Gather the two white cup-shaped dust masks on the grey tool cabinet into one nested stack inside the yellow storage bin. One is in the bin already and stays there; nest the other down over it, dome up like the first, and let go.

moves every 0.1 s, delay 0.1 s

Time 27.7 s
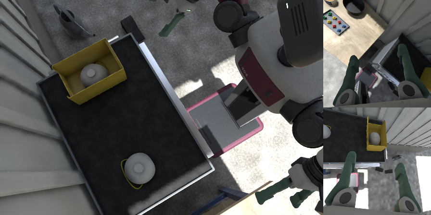C576 R492680362434574489473489596100e539646426 L567679232458575449410459513100e646646242

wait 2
R498500499500499500500
R496499498499498501500
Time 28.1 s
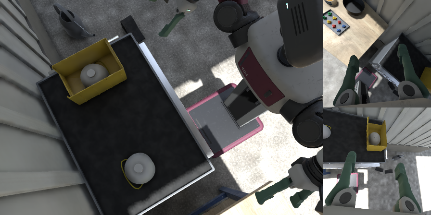C576 R492680362434574489472489595100e539646426 L567679232458575449410459513100e646646242

R493498496499496501500
R490498495499495501500
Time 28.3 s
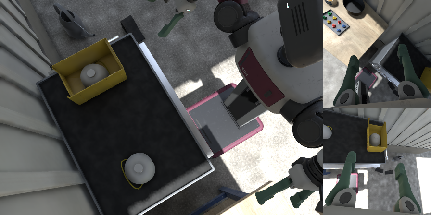C576 R490679361434574486469490595100e537648427 L567679232458575449410459513100e646646242

R486498494498494502500
R484498492498493502500
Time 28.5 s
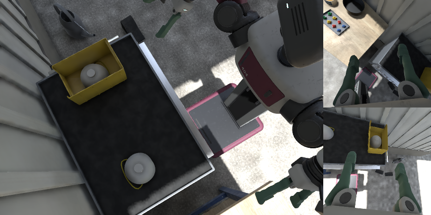C576 R487679360434573482465491593100e532650427 L567679232458575449410459513100e646646242

R482498490497492503500
R480499488497491503500
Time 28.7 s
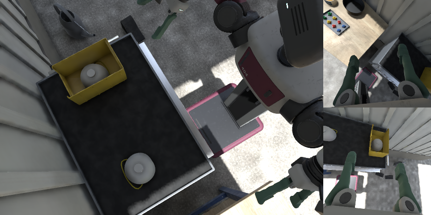C576 R483678358434571477460492591100e527654428 L567679232458575449410459513100e646646242

R477499487497490503500
R475500486496490504500e466526497
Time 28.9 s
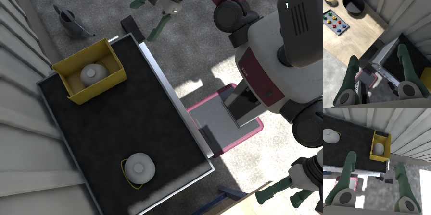C576 R478678355434569470453493588100e521658428 L567679232458575449410459513100e646646242

R474501483495490504500e465530494
R472503482495490504500e465530491
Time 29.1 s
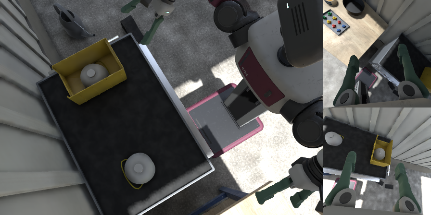C576 R472678351435566462446495584100e514665426 L567679232458575449410459513100e646646242

R471506480496491504500e467534488
R471508478496491504500
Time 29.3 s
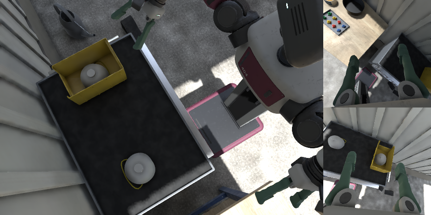C576 R466680347436563455440496580100e506672424 L567679232458575449410459513100e646646242

R471511475495492503500
R471514473495492503500
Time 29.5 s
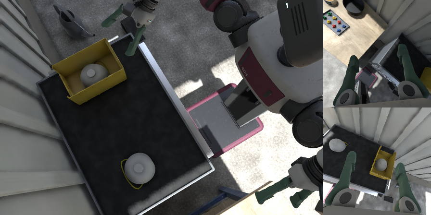C576 R459682342438560449435498576100e499681419 L567679232458575449410459513100e646646242

R473518470496492503500
R475522468497493502500
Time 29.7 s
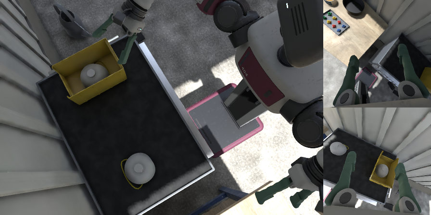C576 R453686335441557443430499572100e493690413 L567679232458575449410459513100e646646242

R477525466497494501500
R480528462498493500500
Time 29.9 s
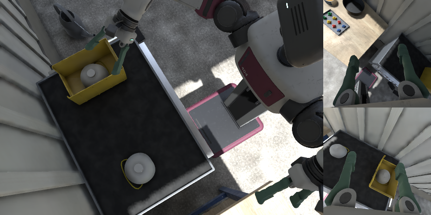C576 R447692328443556439427500568100e488700405 L567679232458575449410459513100e646646242

R485531460499493500500
R490533458500494500500
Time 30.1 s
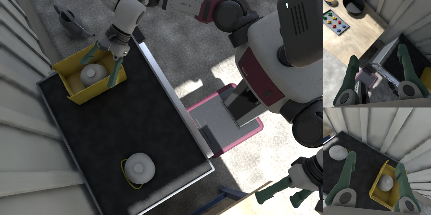C576 R444699319447555436423501564100e486709396 L567679232458575449410459513100e646645242

R495534456500494499500
R501535454501493499500
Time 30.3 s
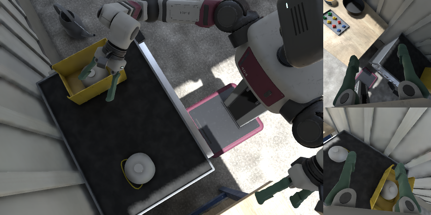C576 R442707309451556433420501560100e485717386 L567679232458575449410459513100e646645242

R507536453502492499500
R512535454503492498500
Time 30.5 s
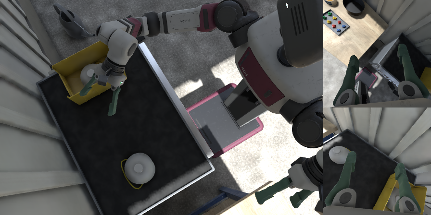C576 R443715298456557431416501555100e487724375 L567679232458575449410459513100e646645242

R516533455503492498500
R520531456503492499500
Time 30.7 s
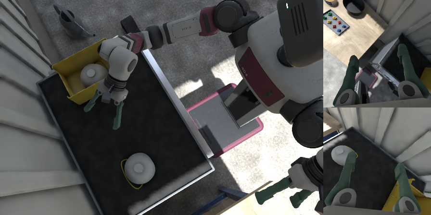C576 R447723288461560430413501550100e490729366 L567679232459575449410459513100e646645242

R523528458503492499500
R525525461503492498500
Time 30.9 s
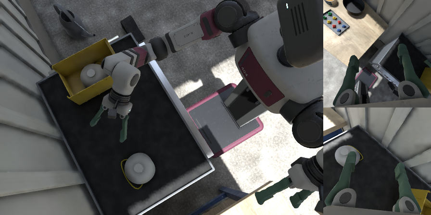C576 R451729278466562429410501544100e494733357 L567679232459575449410459513100e646645242

R526522464503492498500
R527519468503492499500
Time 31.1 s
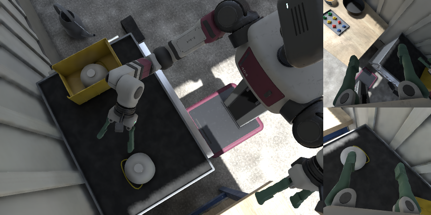C576 R457735270471564429408501539100e498735350 L567679232459575449410459513100e646645242

R526516472503492500500
R523514476503493500500
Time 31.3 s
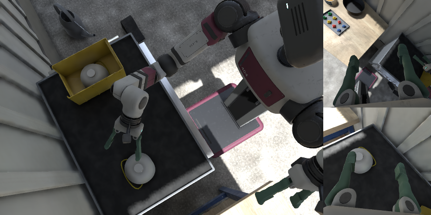C576 R463738263475566429406500533100e502737344 L567679232459575449410459513100e646645242

R521511480502495499500
R517508485501496499500
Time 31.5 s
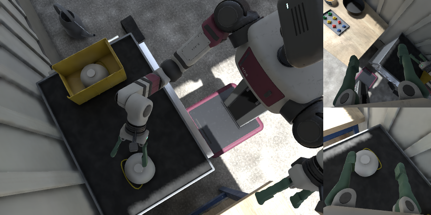C576 R468741258478567429404500529100e505737340 L567679232458575449410459513100e646645242

R513505489501496500500
R509503493
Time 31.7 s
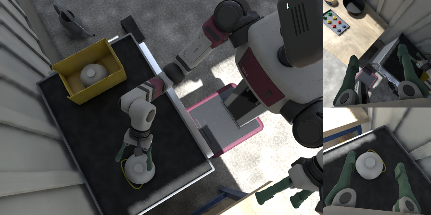C576 R471742256481568429404500526100e507738338 L567679232458575449410459513100e646645242

hold
hold
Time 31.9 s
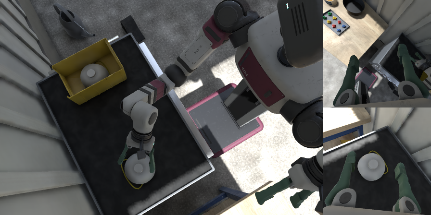C576 R472743255481568429403500526100e508738337 L567679232458575449410459513100e646645242

hold
R500500500
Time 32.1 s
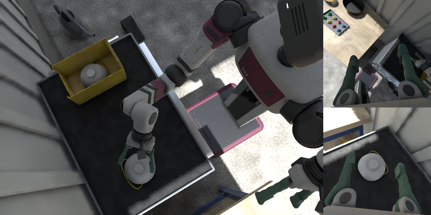C576 R472743255481568429403500526100e508738338 L567679232458575449410459513100e646646242

R500501499500500500460
R500509495500499500460
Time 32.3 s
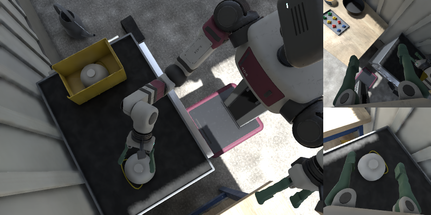C576 R472743255481568429403500526100e508738337 L567679232458575449410459513100e646646242

R500518491501499500460
R500521492
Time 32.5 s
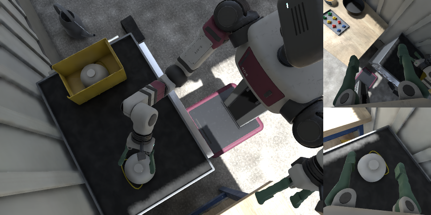C576 R472747253482568429403500525100e509738337 L567679232458575449410459513100e646646242

R500520494
R499515497499500500460
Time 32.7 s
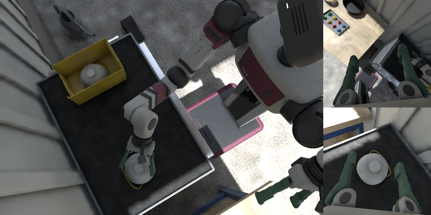C576 R472751251482569430403500525090e510740336 L567679232458575449410459513100e646646242

R500509500499500500460
R500504501500500500467
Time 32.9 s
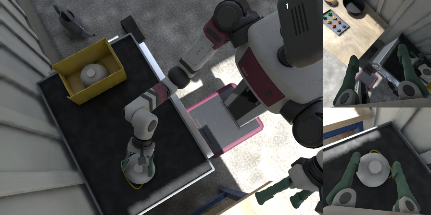C576 R472754251482568429403500525072e511740337 L567679232458575449410459513100e646646242

hold
R500500500
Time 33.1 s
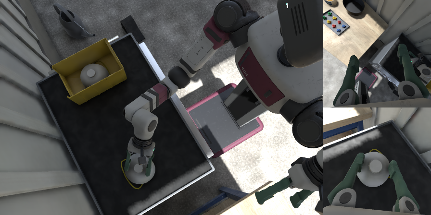C576 R472754251482568429403500525054e511740337 L567679232458575449410459513100e646646242

hold
hold
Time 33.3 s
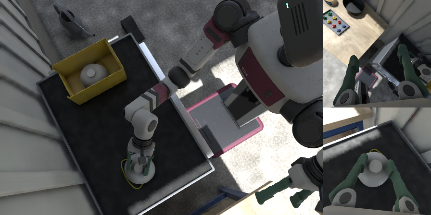C576 R472754251482568429403500525048e511740337 L567679232458575449410459513100e646646242

hold
R500500500500500500482
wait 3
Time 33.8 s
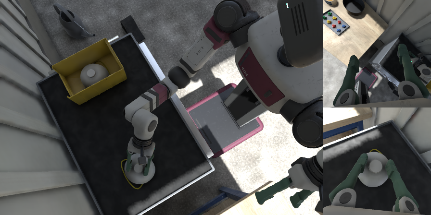C576 R472754251482568429403500525047e511740337 L567679232458575449410459513100e646646242

hold
hold
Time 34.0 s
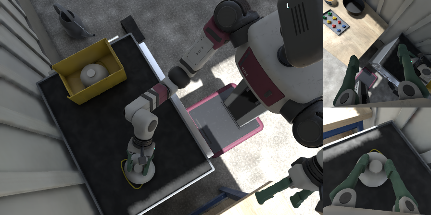C576 R472754251482568429403500525034e511740337 L567679232458575449410459513100e646646242

hold
hold
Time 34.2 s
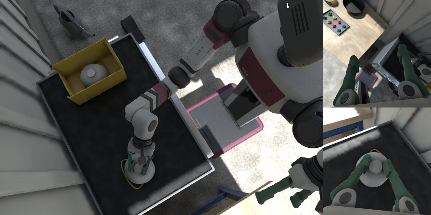C576 R472754251482568429403500525033e511740337 L567679232458575449410459513100e646646242

R500498500
R499491501
R498481504500501500500
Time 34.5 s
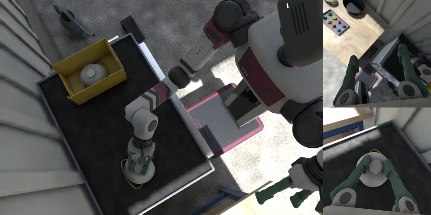C576 R472753251482568429403500525033e511740337 L567679232458575449410459513100e646646242

R496472508
R491466516500502500500
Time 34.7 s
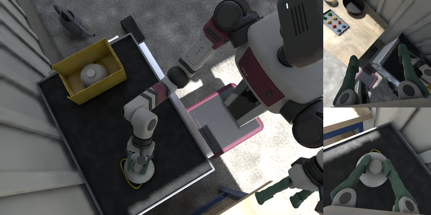C576 R471748252481568429403500526032e508738337 L567679232458575449410459513100e646646242

R486464526
R482466533500502500500
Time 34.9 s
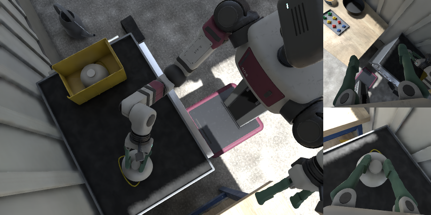C576 R469740257480568430404500527032e503735340 L567679232458575449410459513100e646646242

R479471538500502500500
R478476541500502499500
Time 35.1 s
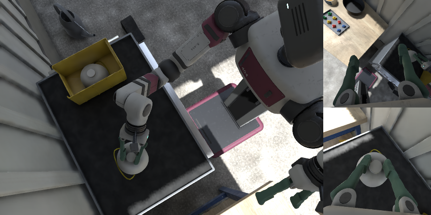C576 R465733264479568430404500529032e497732346 L567679232458575449410459513100e646646242

R477480543500502500500
R476483544500502500500
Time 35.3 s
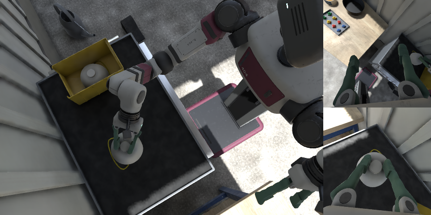C576 R460728274478568430405500530032e492729354 L567679232458575449410459513100e646646242

R476486544500502500500
R475488545500503500500
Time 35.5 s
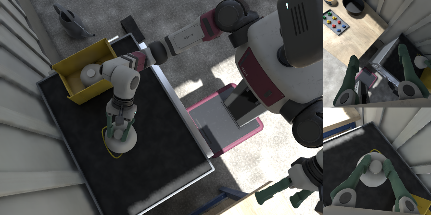C576 R454724284477568431405500532032e488726363 L567679232458575449410459513100e646646242

R475490546
R475492546500502500500
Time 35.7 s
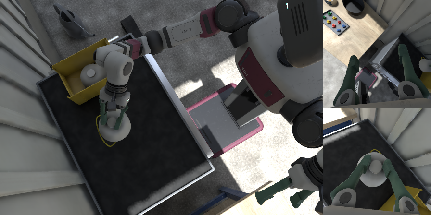C576 R449722294476568431406500534032e486722372 L567679232458575449410459513100e646646242

R475494545500503500500
R475495545
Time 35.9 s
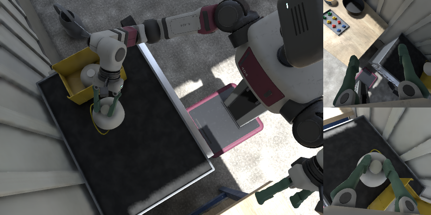C576 R443720304475568431406500535032e485719380 L567679232458575449410459513100e646646242

R476496546500502500500
R476497546500503500495
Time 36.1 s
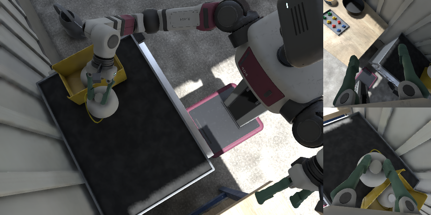C576 R438719315474568432407501536032e486716388 L567679232458575449410459513100e646646242

R475499546
R476499544500502501500
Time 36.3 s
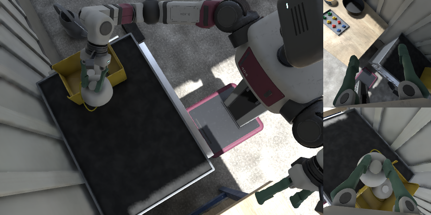C576 R432718325473568432407501538031e486713394 L567679232458575449410459513100e646646242

R478500540500503501500
R482501533
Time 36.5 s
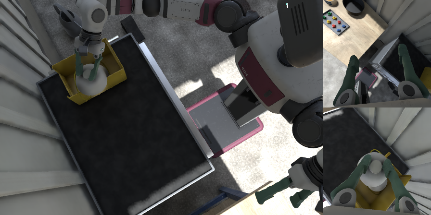C576 R427718335472568432408500539031e487710398 L567679232458575449410459513100e646646242

R487501524501501500500
R492501514501501500500
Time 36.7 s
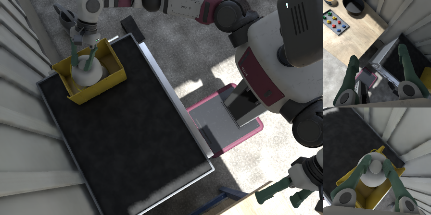C576 R424718342471568433408500540030e488708400 L567679232458575449410459513100e646646242

R496500506
hold
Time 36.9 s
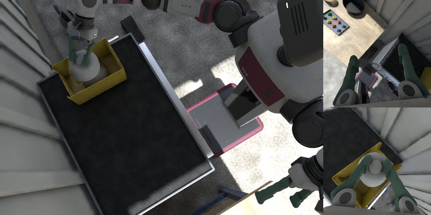C576 R422718345470568433409500541030e488708400 L567679232458575449410459513100e646646242

hold
hold
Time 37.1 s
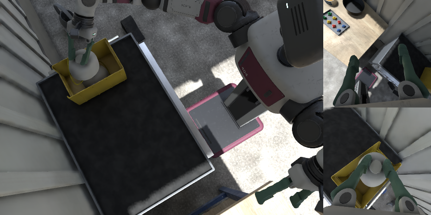C576 R422718345470568433409500541030e488708400 L567679232458575449410459513100e646646242

R502510499
R504520499500500500504
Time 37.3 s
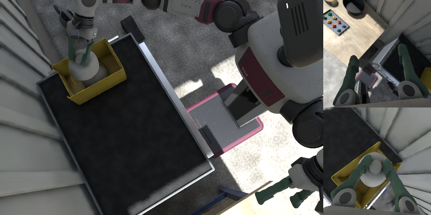C576 R422719345470568433409500541030e488709401 L567679232458575449410459513100e646646242

R502529499
R501535500
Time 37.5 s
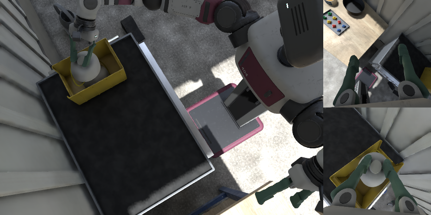C576 R423724344470568433409500541029e490712401 L567679232458575449410459513100e646646242

R500536500
R500533500
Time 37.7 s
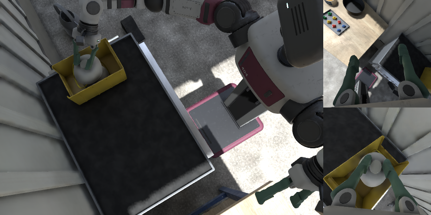C576 R423733344470568433409500541029e491717401 L567679232458575449410459513100e646646242

R500526500
R500518500
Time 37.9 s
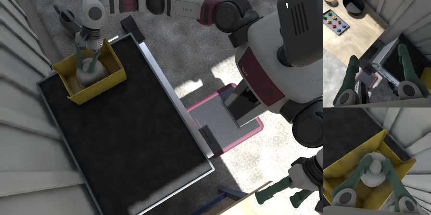C576 R423740344470568433409500541028e492720401 L567679232458575449410459513100e646646242

R501512500
R501508500500501500518
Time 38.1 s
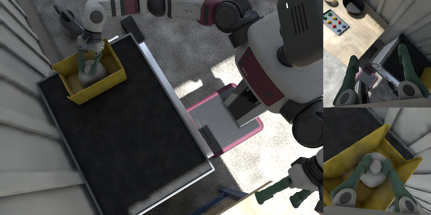C576 R423743344470568433409500541028e493721401 L567679232458575449410459513100e646645242

hold
hold
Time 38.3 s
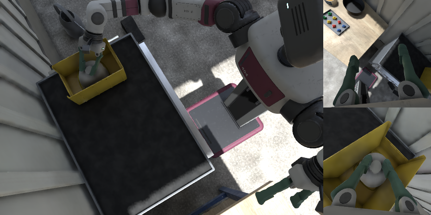C576 R423744344469568433409500542028e493722401 L567679232458575449410459513100e646646242

R499500500
hold
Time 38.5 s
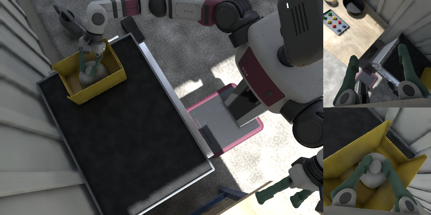C576 R423745344470568433409500542030e493722401 L567679232458575449410459513100e646646242

hold
hold
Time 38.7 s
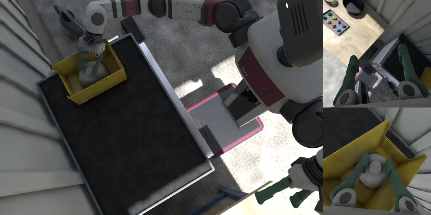C576 R423745344470568434409500542044e493722401 L567679232458575449410459513100e646646242

hold
hold
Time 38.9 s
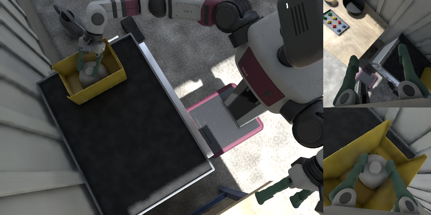C576 R423744344470568434409500542046e493722401 L567679232458575449410459513100e646646242

hold
R500492501500500500534
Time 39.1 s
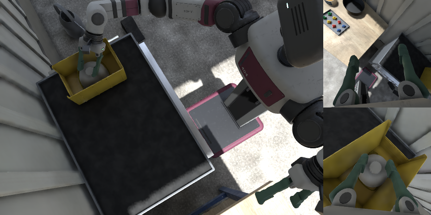C576 R423744344470568433409500542046e493722401 L567679232458575449410459513100e646646242

R501484503
R504476507
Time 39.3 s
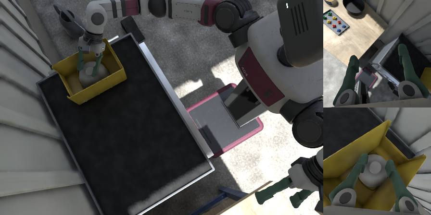C576 R423742345470568433409500542046e493720402 L567679232458575449410459513100e646646242

R506471511
R508470517
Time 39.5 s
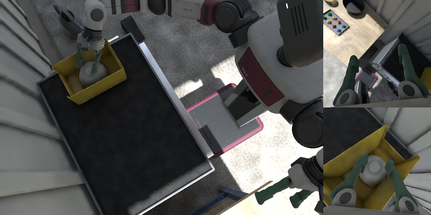C576 R424736346469568434409500542050e493717405 L567679232458575449410459513100e646646242

R510472522
R510476523
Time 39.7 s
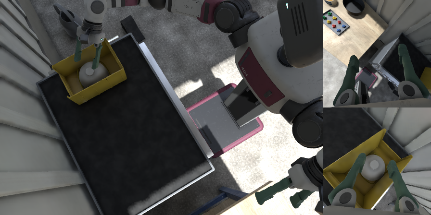C576 R426730351469568434409500542066e494712409 L567679232458575449410459513100e646646242

R510480522
R508486517
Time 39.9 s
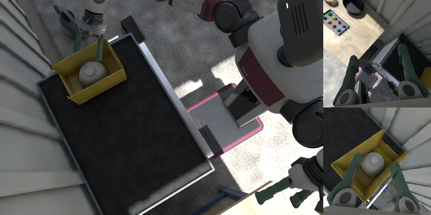C576 R428725356469568434409500542080e496709414 L567679232458575449410459513100e646646242

R505491512
R502496506
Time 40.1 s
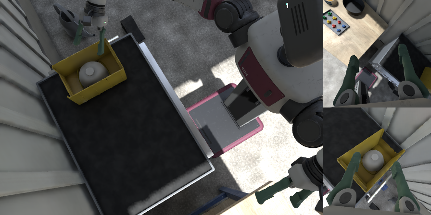C576 R430722359469568434409500542080e498706417 L567679232458575449410459513100e646646242

R501499501
hold
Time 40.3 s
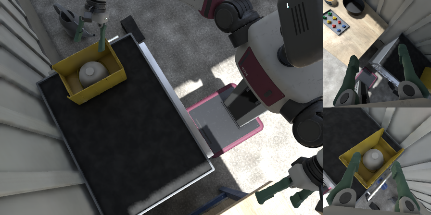C576 R430721360470568433409500542080e498706417 L567679232458575449410459513100e646646242

hold
hold
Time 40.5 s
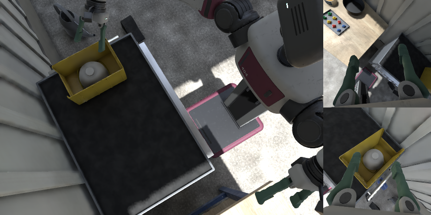C576 R430721360470568433409500542080e498706417 L567679232458575449410459513100e646646242

hold
hold
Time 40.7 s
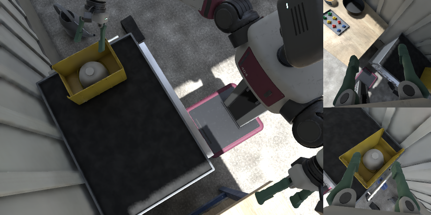C576 R430721360470568433409500542080e498706417 L567679232458575449410459513100e646646242

hold
hold
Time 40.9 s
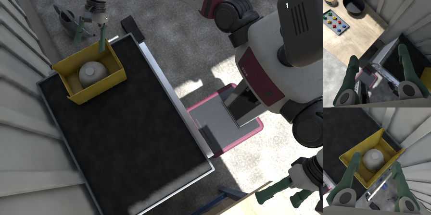C576 R430721360470568433409500542080e498706417 L567679232458575449410459513100e646646242

hold
R500500500
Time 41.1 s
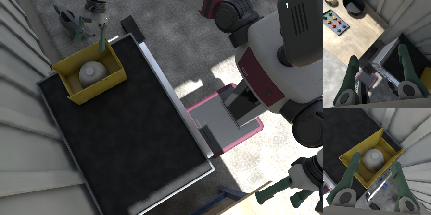C576 R430721360470568433409500542080e498706417 L567679232458575449410459513100e646646242

done
